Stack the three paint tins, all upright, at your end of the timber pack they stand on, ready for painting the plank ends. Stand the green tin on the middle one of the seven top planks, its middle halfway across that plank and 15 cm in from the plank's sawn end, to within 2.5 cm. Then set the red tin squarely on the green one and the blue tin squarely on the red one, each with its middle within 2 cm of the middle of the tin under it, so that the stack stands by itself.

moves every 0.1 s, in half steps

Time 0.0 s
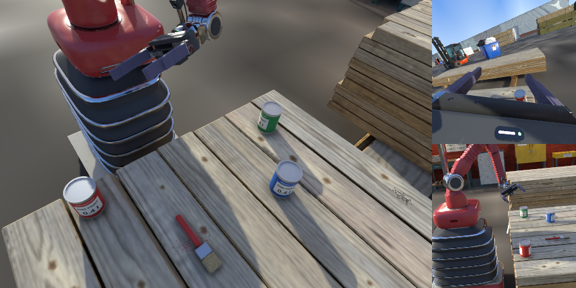C550 R458577362443507418428543554128

R500498500
R512504508501496501500
R531516522504490504500
R551528536507482507500
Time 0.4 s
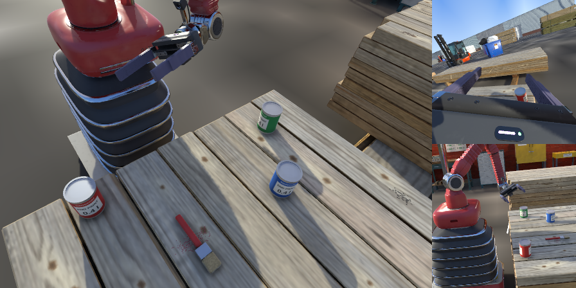C550 R462580365447507416424541551128

R569538543513474509500
R575542546516470512500
R572540546516468512500
R567538542516466512500
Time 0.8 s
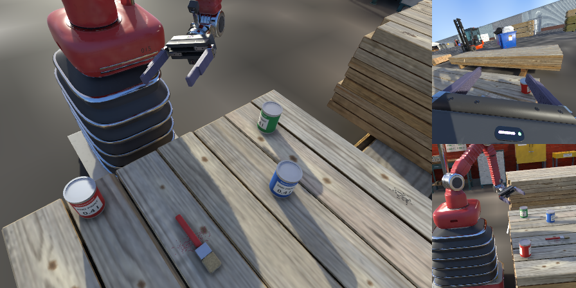C550 R477588374465513407412529537128

R562534539516466512500
R560532538516468512500
R557532538516468512500
R556532537516468512500
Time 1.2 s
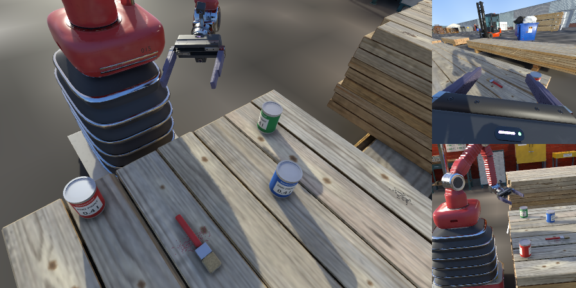C550 R490596382486522403403518518128

R554530535516466512500
R554530535516466512500
R556530537516468512500
R553530537516468512500
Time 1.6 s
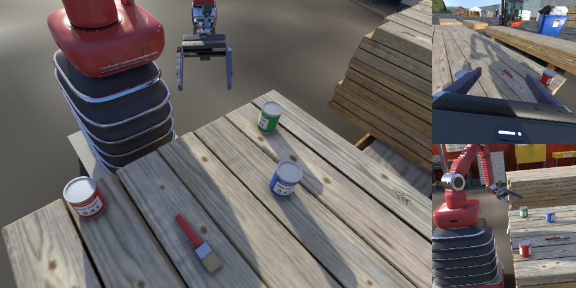C550 R502603389506532406400508496128

R553530537518468510500
R550530537516468512500
R553530537516466512500
R553530540516466512500
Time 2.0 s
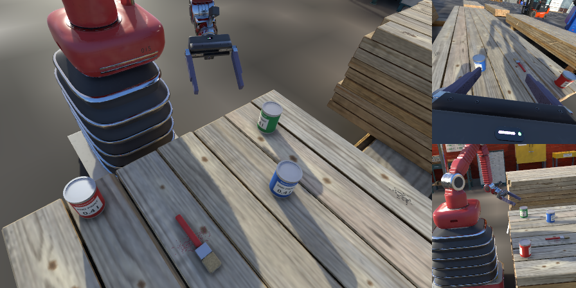C550 R513610397525544414404502473128

R553532540518468510500
R553534540516468512500
R555534541516466512500
R556534542516466512500
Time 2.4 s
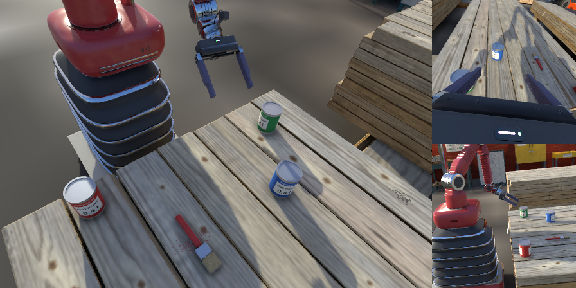C550 R525617405539556427413498451128

R558536544516468512500
R559538545516468512500
R562540548516466512500
R568544550518468510500
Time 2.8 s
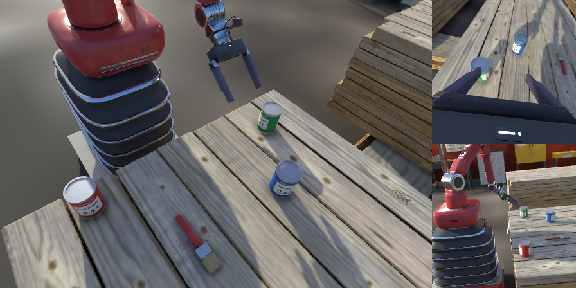C550 R538626415549567445427497432128

R571548550518470510500
R562544542513474509500
R545532527509482505500
R526520516506490503500
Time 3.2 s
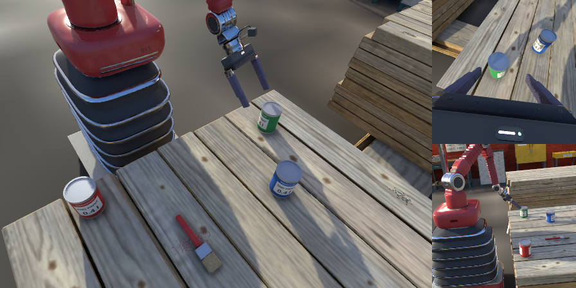C550 R550634422553574458438500422128

hold
hold
hold
hold
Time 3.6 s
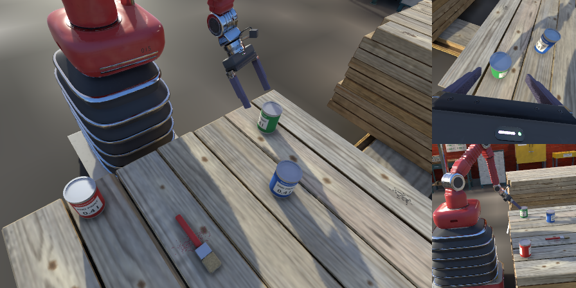C550 R550635422553574459439500421128

hold
R500496500
hold
R500496500
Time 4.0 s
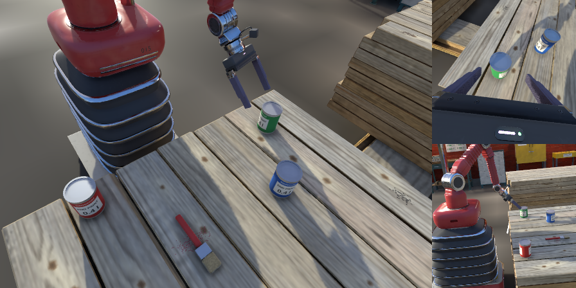C550 R550635422553574459439500421128

hold
hold
R503500500500500500480
R518516495
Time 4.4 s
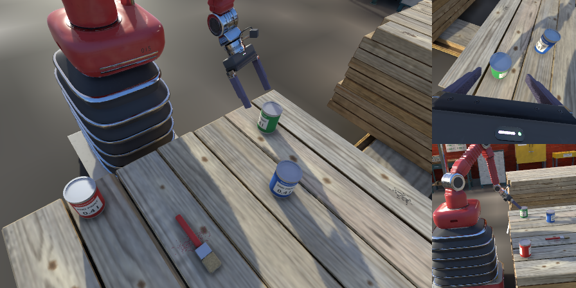C550 R551635422553574459439500421128

R536538490
R553560480
R562572473500500500484
R559572467
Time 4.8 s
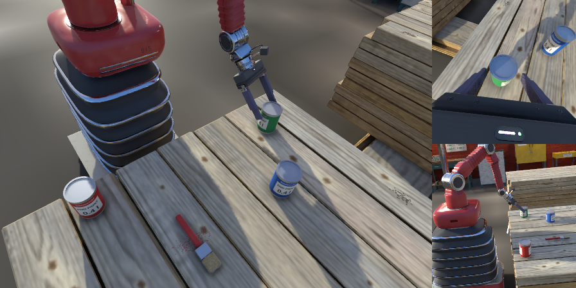C550 R562648417553575459439500421100

R551562470
R537544477
R523528483
R510512492
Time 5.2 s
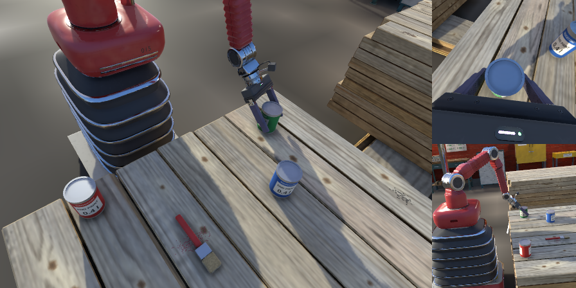C550 R569657412553575459439500421100

hold
hold
R501496501500500500460
R501498501500500500460
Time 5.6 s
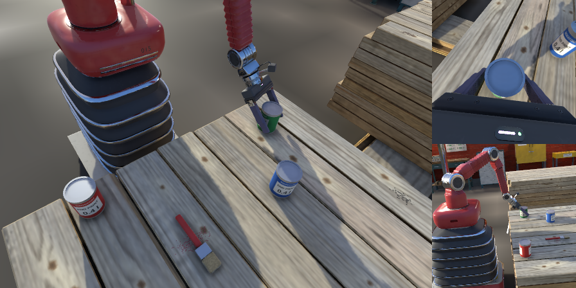C550 R569657412553575459439500421100

R500498500500500500460
hold
R500496500500500500460
R500496500500500500460
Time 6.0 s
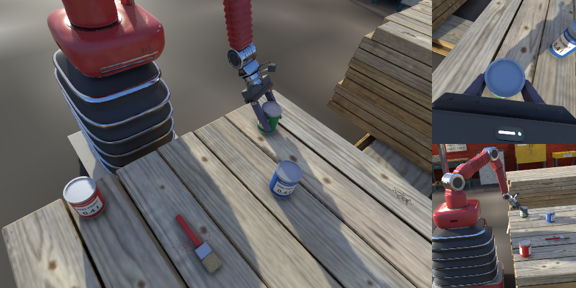C550 R569657412553575459439500421073

R500498500500500500460
R500498500500500500490
R497496500500500500490
R490480493500500500490
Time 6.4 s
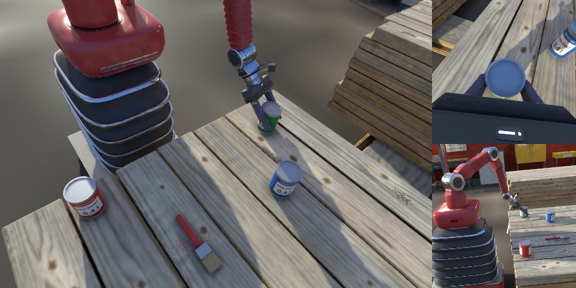C550 R569657412553575459439500421072

R478460483
R457444461499506499500
R433440445499512499500
R417448434500518500500
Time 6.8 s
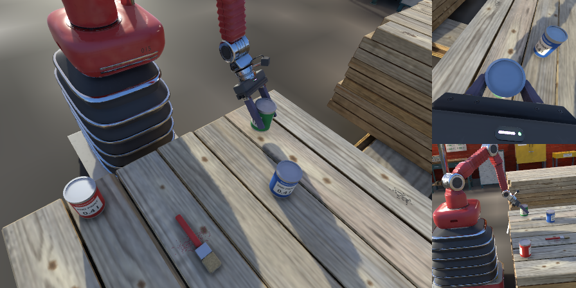C550 R558647404551574456435500424072

R413460427500524500500
R410474424499526501500
R407484424499528501500
R405494423500528500500
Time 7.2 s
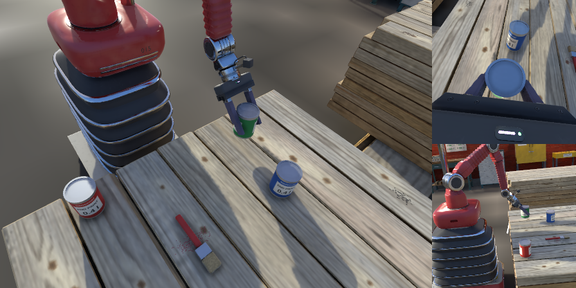C550 R539643389542574448422500437072

R405500423500528500500
R404504424499528501500
R405504426499528501500
R410502430500522500500
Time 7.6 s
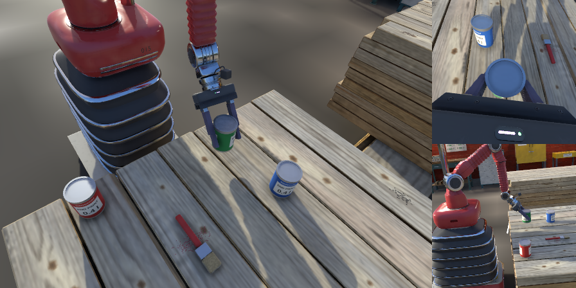C550 R519645373531575441412500453072

R419498435500518500500
R437496451499514501500
R457494467
R479492484
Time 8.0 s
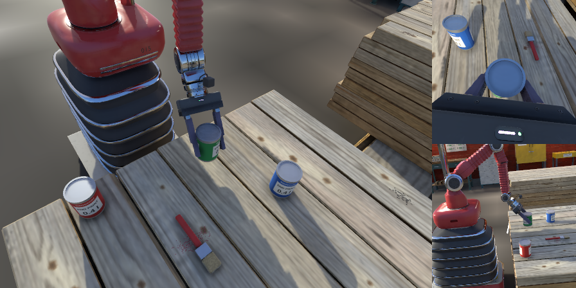C550 R507645364527574439408500460072

R493494496500502500500
hold
hold
R487500488
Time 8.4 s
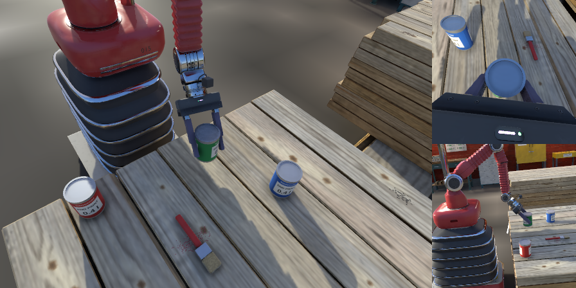C550 R507645364526574439408500461072

R473508476
R473530476
R481550485
R490550493
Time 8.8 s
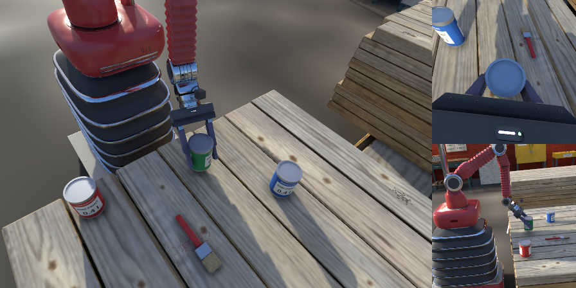C550 R502653359526574439408500461072

R496538499
R500520500
R499510501500500500528
hold
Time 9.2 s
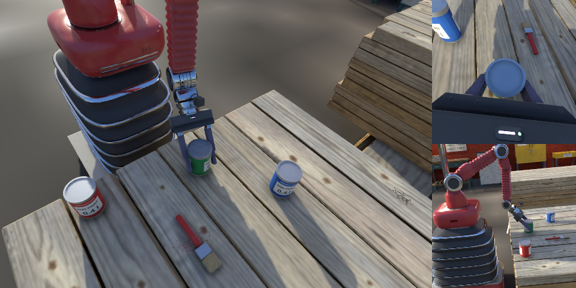C550 R502657359526574439408500461072

hold
hold
hold
hold
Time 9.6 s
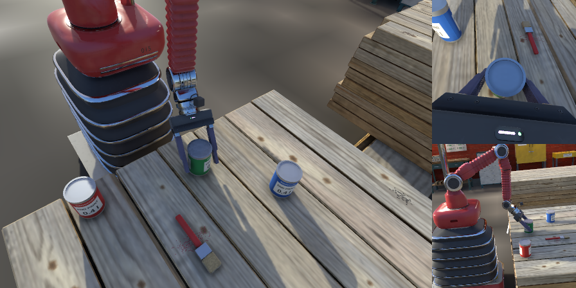C550 R502658359526574439408500461093

hold
hold
hold
hold
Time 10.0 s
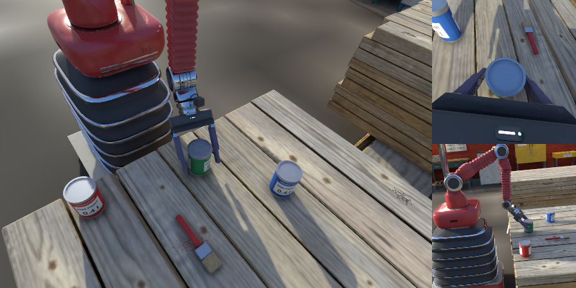C550 R502658359526574439408500461100

R500470500500500500528
R497440500
R489410498500502500500
R477396496500504500500
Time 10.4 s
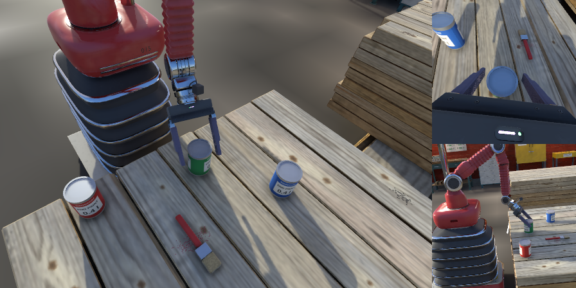C550 R500644359526574438408500461111

R457400491500510500500
R438418485500518500500
R415444478500524500500
R397466474501528501500
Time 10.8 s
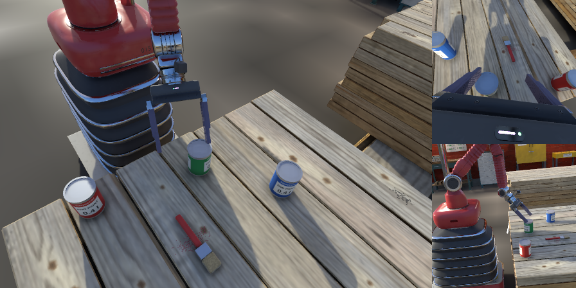C550 R485630356518575436404500474128

R382486472501530501500
R380496472500532500500
R380504472500534500500
R380506472499534501500
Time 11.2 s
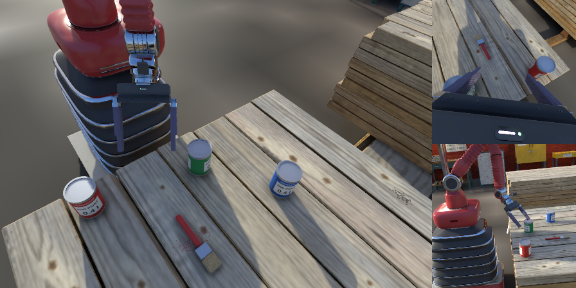C550 R460629350503575434400501496128

R379508470500532503500
R381510468501530501500
R388514463500528500500
R397518461499524501500
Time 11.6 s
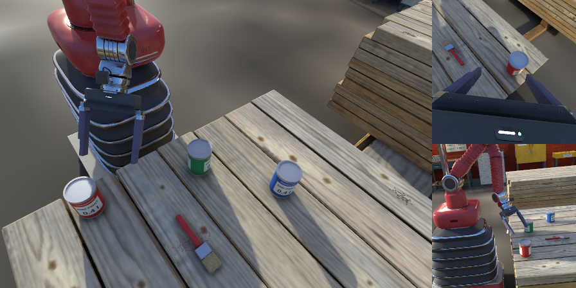C550 R436632344489576435401501517128

R423518466499516501500
R451514477500510500500
R477506487
hold
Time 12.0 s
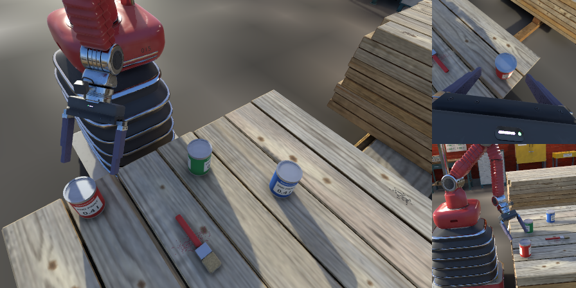C550 R427635340486576436403501523128

hold
hold
hold
R495518485499500501480
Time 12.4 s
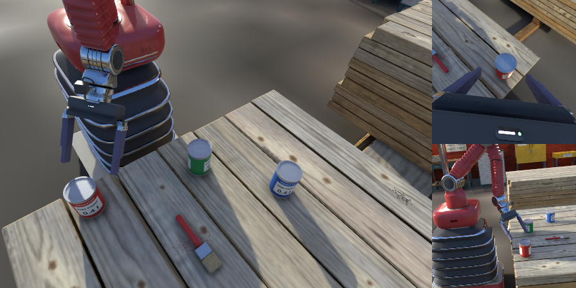C550 R427635339485575436403501523128

R490540467
R486560447
R484570437500500500474
R483572439
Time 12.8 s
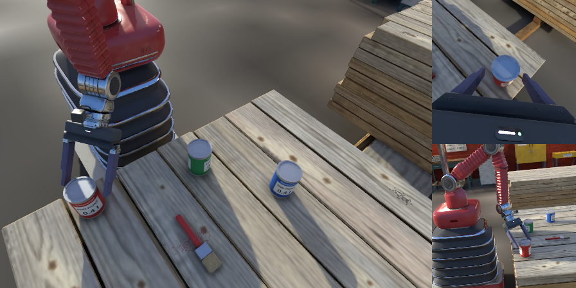C550 R423649328485575436403500523104

R486562447
R491542462
R496526475
R498512487
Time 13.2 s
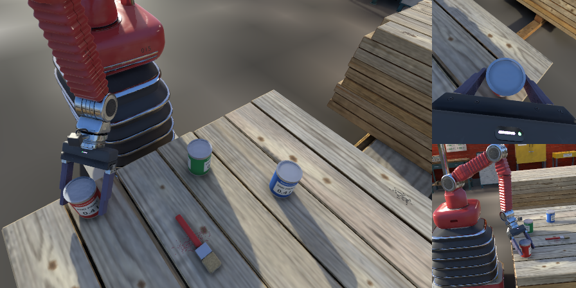C550 R422658321485575436403500523100

hold
hold
hold
R499498501500500500460
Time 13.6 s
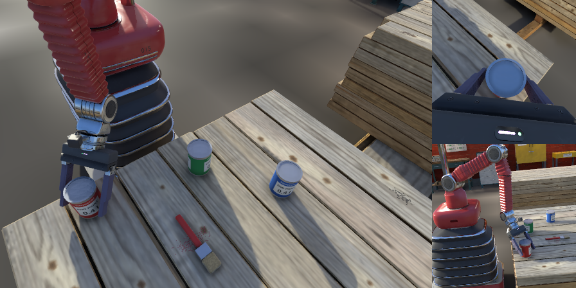C550 R422658320485575436403500523100

R499498501500500500460
R499498501500500500460
R500496500500500500460
R500496500500500500460
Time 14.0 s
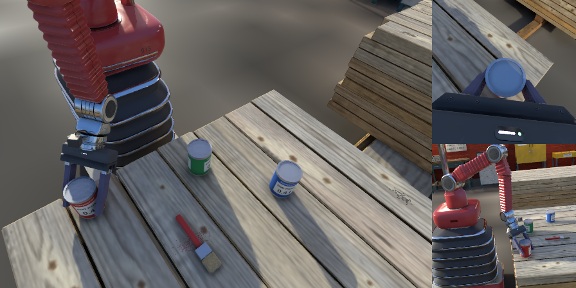C550 R421658321485575436403500523076

R500498500500500500460
R500498500500500500460
R500498500500500500490
R504488504500500500490
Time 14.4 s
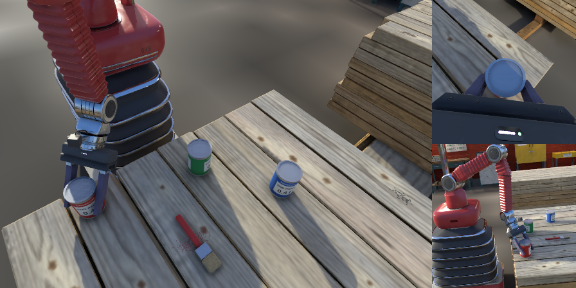C550 R422658321485575436403500523074

R515470508500500500490
R533450517500496500500
R557432527500490500500
R574426537500484500500
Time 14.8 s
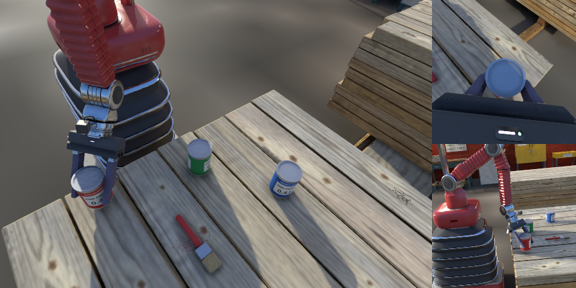C550 R430647325488575435402500519074

R584428541500480500500
R589436545500476500500
R590438546500472500500
R592440545501470499500
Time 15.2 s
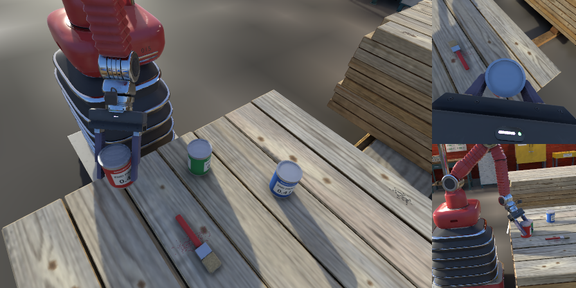C550 R449635334499575434400499501074

R594442545501470499500
R596446549500470500500
R598448550499468499500
R599454549500470497500
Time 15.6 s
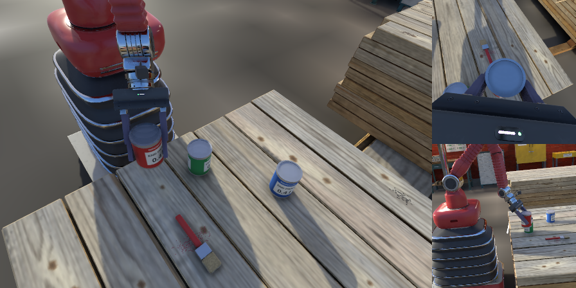C550 R469625343513575435402500480074

R600460550501472499500
R599470551500474500500
R595480550500478500500
R580488540500484500500
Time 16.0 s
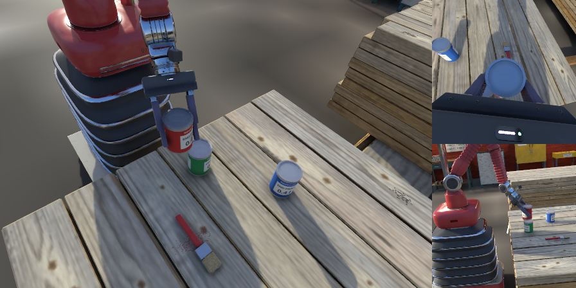C550 R489620353523575439407500464074

R558492528500490500500
R532494518501494499500
hold
R503494503
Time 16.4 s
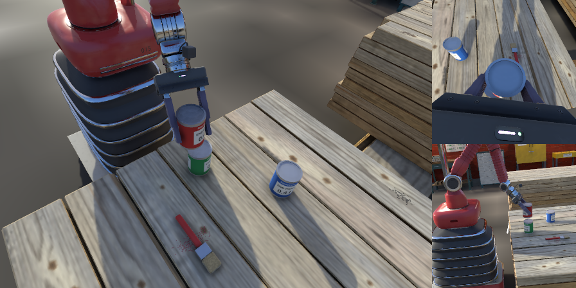C550 R495620356526576440408500461074

hold
hold
R517500508
R533508517
R533530517
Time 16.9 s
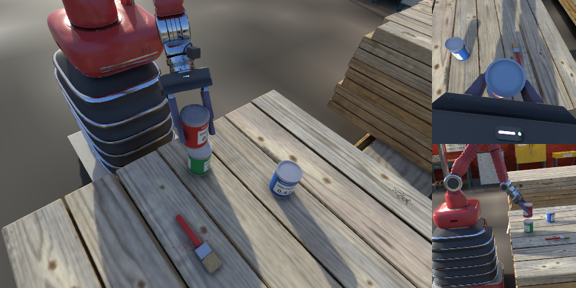C550 R499621357526576440408500461074

R522550512
R510552507
R504538504
R500520503
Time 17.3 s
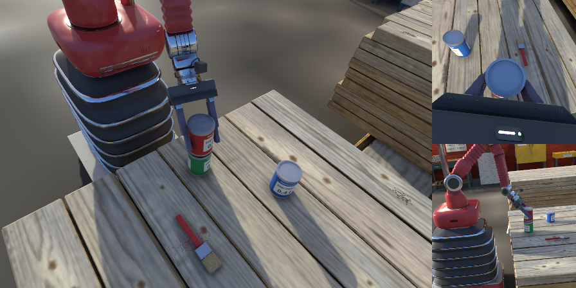C550 R502631359526576440408500461074

R500510500500500500526
hold
hold
hold
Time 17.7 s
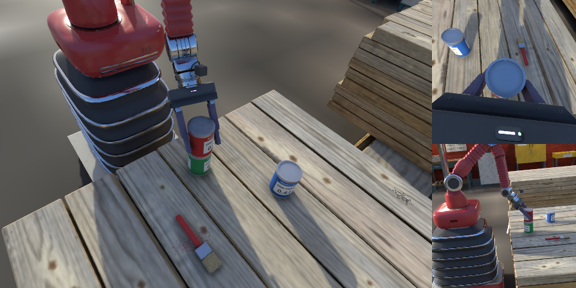C550 R502633359526575440408500461083

hold
hold
hold
hold
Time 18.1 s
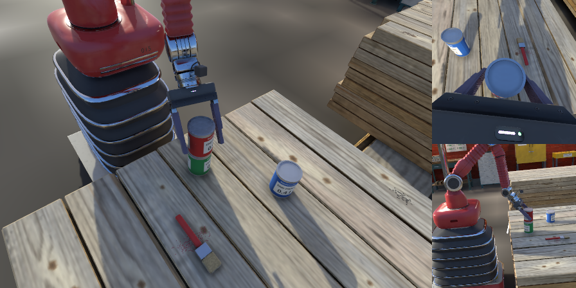C550 R502633359526576440408500461100

R501476499500500500528
R507454493
R519438482
R534436471
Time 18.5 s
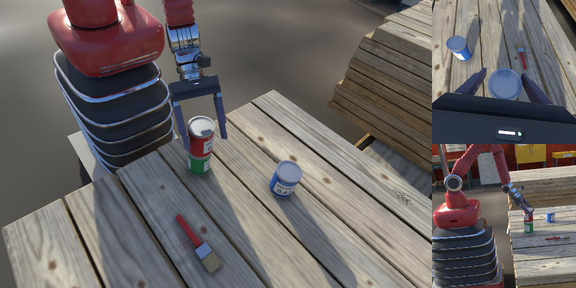C550 R505624356526575440408500461101

R556442470499496499500
R577456478499490499500
R593476492497486497500
R602494503496486496500
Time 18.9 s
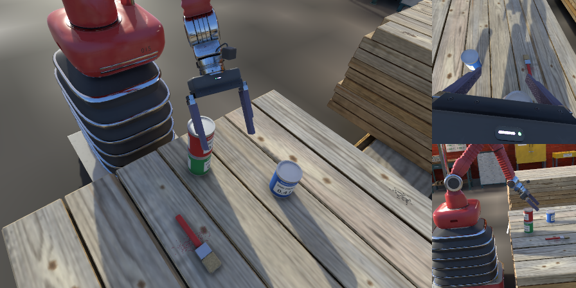C550 R521617352531574441411500454128

R601514513494484497500
R597528520494482497500
R592544526496480496500
R584554527496482496500
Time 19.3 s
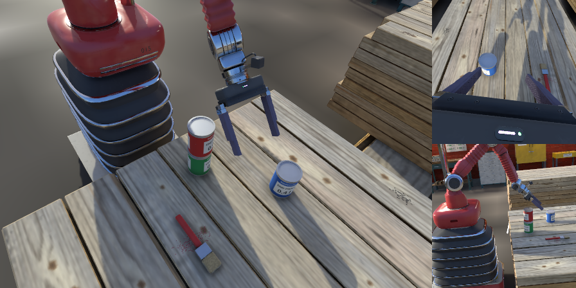C550 R541624356539572442417500444128

R576560523497484497500
R566558519497486497500
R549546509498490496500
R531530501500494497500
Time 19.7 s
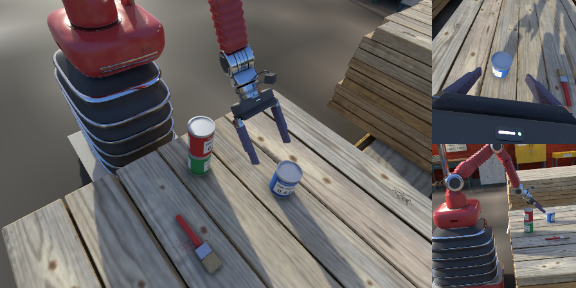C550 R554635359545570444422500437128

R517512499
hold
hold
hold
R512514487500500500480
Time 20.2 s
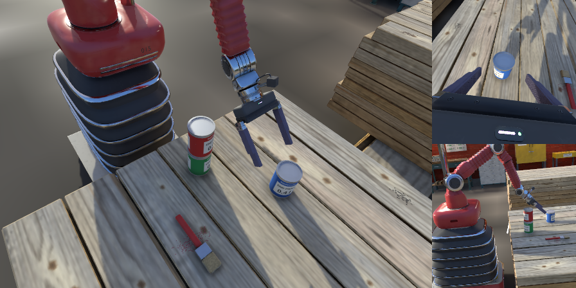C550 R555636358545570445423500437128

R527534470
R541556454
R551566446
R548566446499500499475
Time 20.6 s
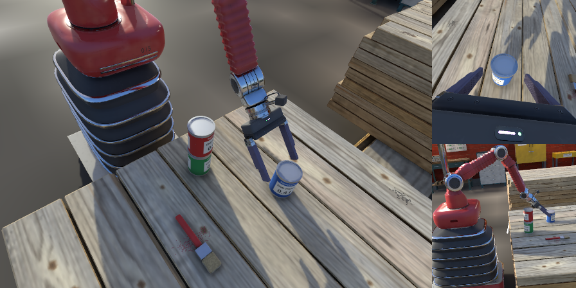C550 R563647350545570445423500437116

R541556454
R529540467
R519526479
R509510490
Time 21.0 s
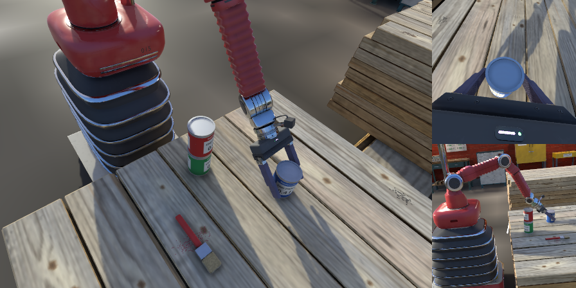C550 R569657342545570445423500437100

hold
hold
hold
R500498500500500500460
R500498500500500500460
R500498500500500500460
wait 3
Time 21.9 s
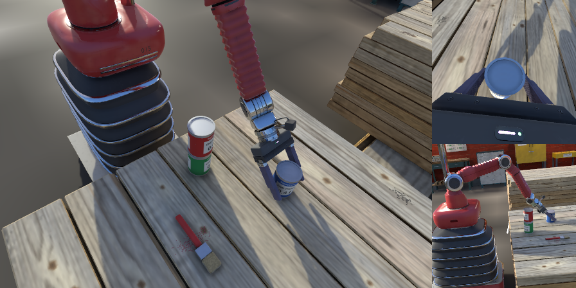C550 R570657342545570445423500437100

hold
hold
R499496501500500500460
R499496501500500500460
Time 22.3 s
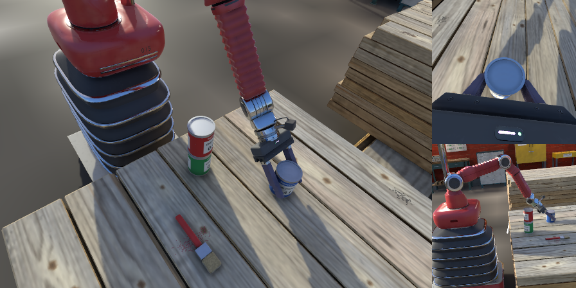C550 R570657342545570445423500437074

R500496500500500500460
R500498500500500500490
R497486500500500500490
R490464502500500500490
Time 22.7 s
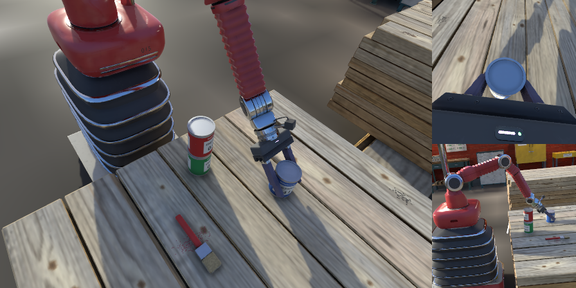C550 R569656342545570445423500437074

R479434503500502500500
R462406509500506500500
R447394511500510500500
R441392512500512500500
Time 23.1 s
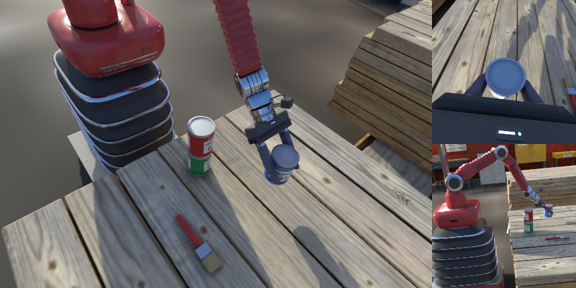C550 R561638344543570443420500440074

R437396510500516500500
R434396513500518500500
R433398515500518500500
R430400515499518501500
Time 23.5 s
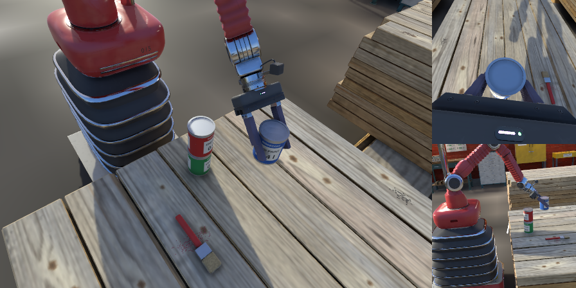C550 R547618347536570438413501450074

R426402514499520501500
R422406515500520500500
R415414517500518500500
R406426521501516501500
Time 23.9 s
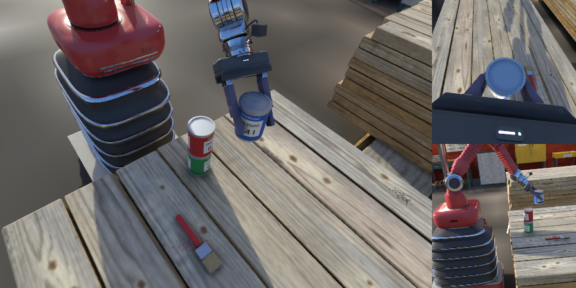C550 R530601351528570434408500461074

R399444522501516501500
R396464522500514500500
R411482522499510501500
R434490516499508501500
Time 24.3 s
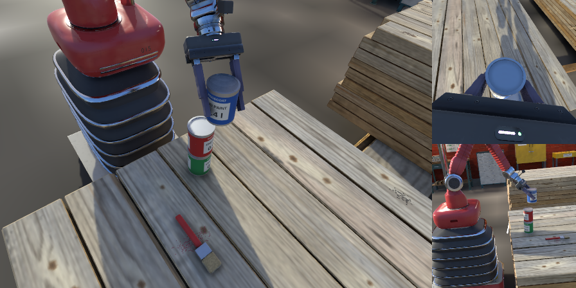C550 R511595356522570432405500469074

R462494509
R483496504
hold
hold
hold
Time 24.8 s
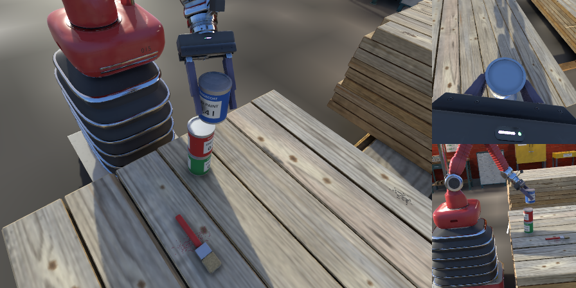C550 R508595356521570431404500470074

R481500507
R464510510
R464532510
R476550505
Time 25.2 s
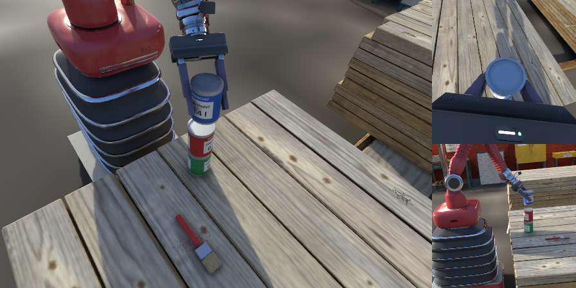C550 R503598358521570431405500470074

R489552503
R494538503
R497520503
R499510501501500501526
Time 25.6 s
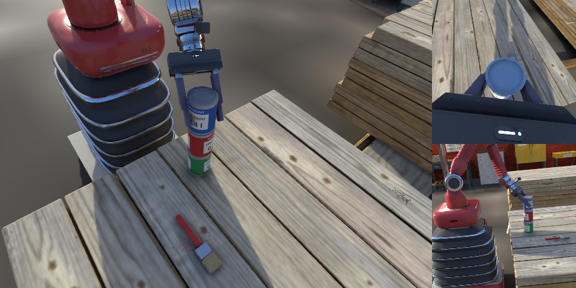C550 R501607358521570431404500470074

hold
R499500501500500500500
hold
R500500500
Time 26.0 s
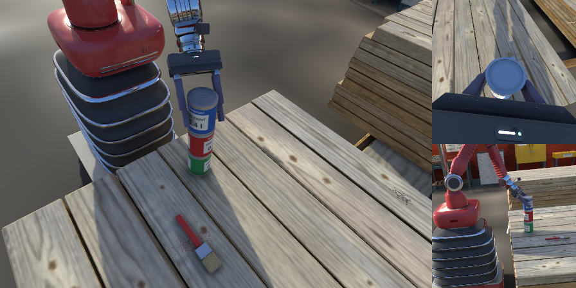C550 R501608358521570432405500470084

hold
hold
hold
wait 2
R495480512500500500528
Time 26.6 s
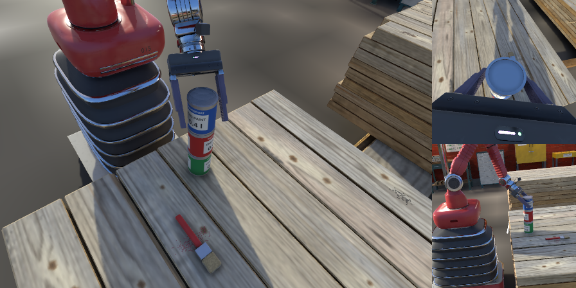C550 R502608358521570432404500470100

R493460523
R489436536
R485424543
R483414549
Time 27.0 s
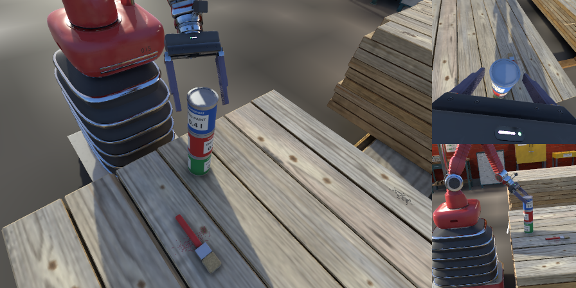C550 R499596365521570431405500470115

R484414548
R485418546
R485426543
R489442533
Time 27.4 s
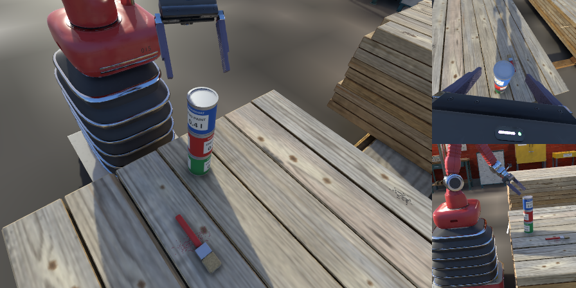C550 R496580375521570431404500470128

R494462522
R498480509
hold
hold
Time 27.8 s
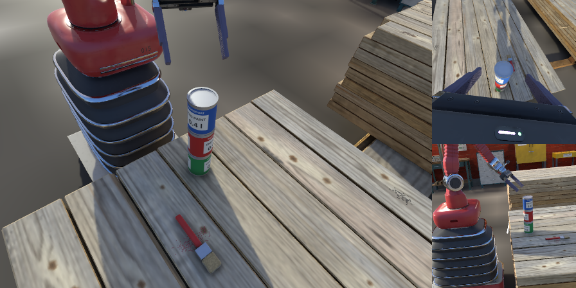C550 R495575378521570432404500470128

hold
R500498500
hold
hold
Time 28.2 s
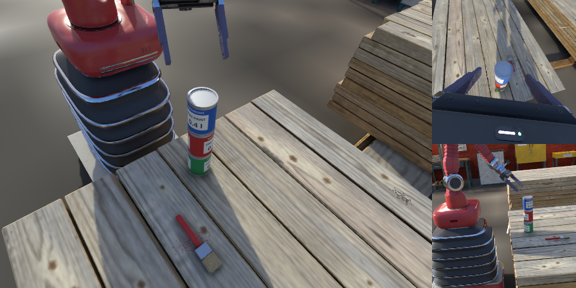C550 R495575377521570432404500471128

hold
hold
hold
hold
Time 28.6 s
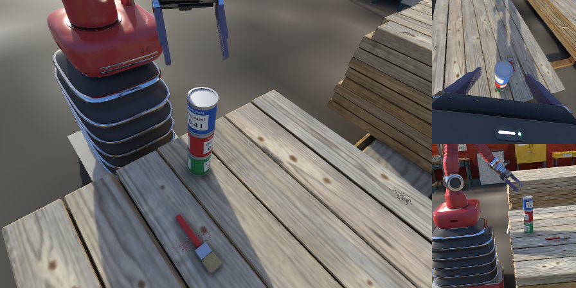C550 R495575377521570432404500471128

done
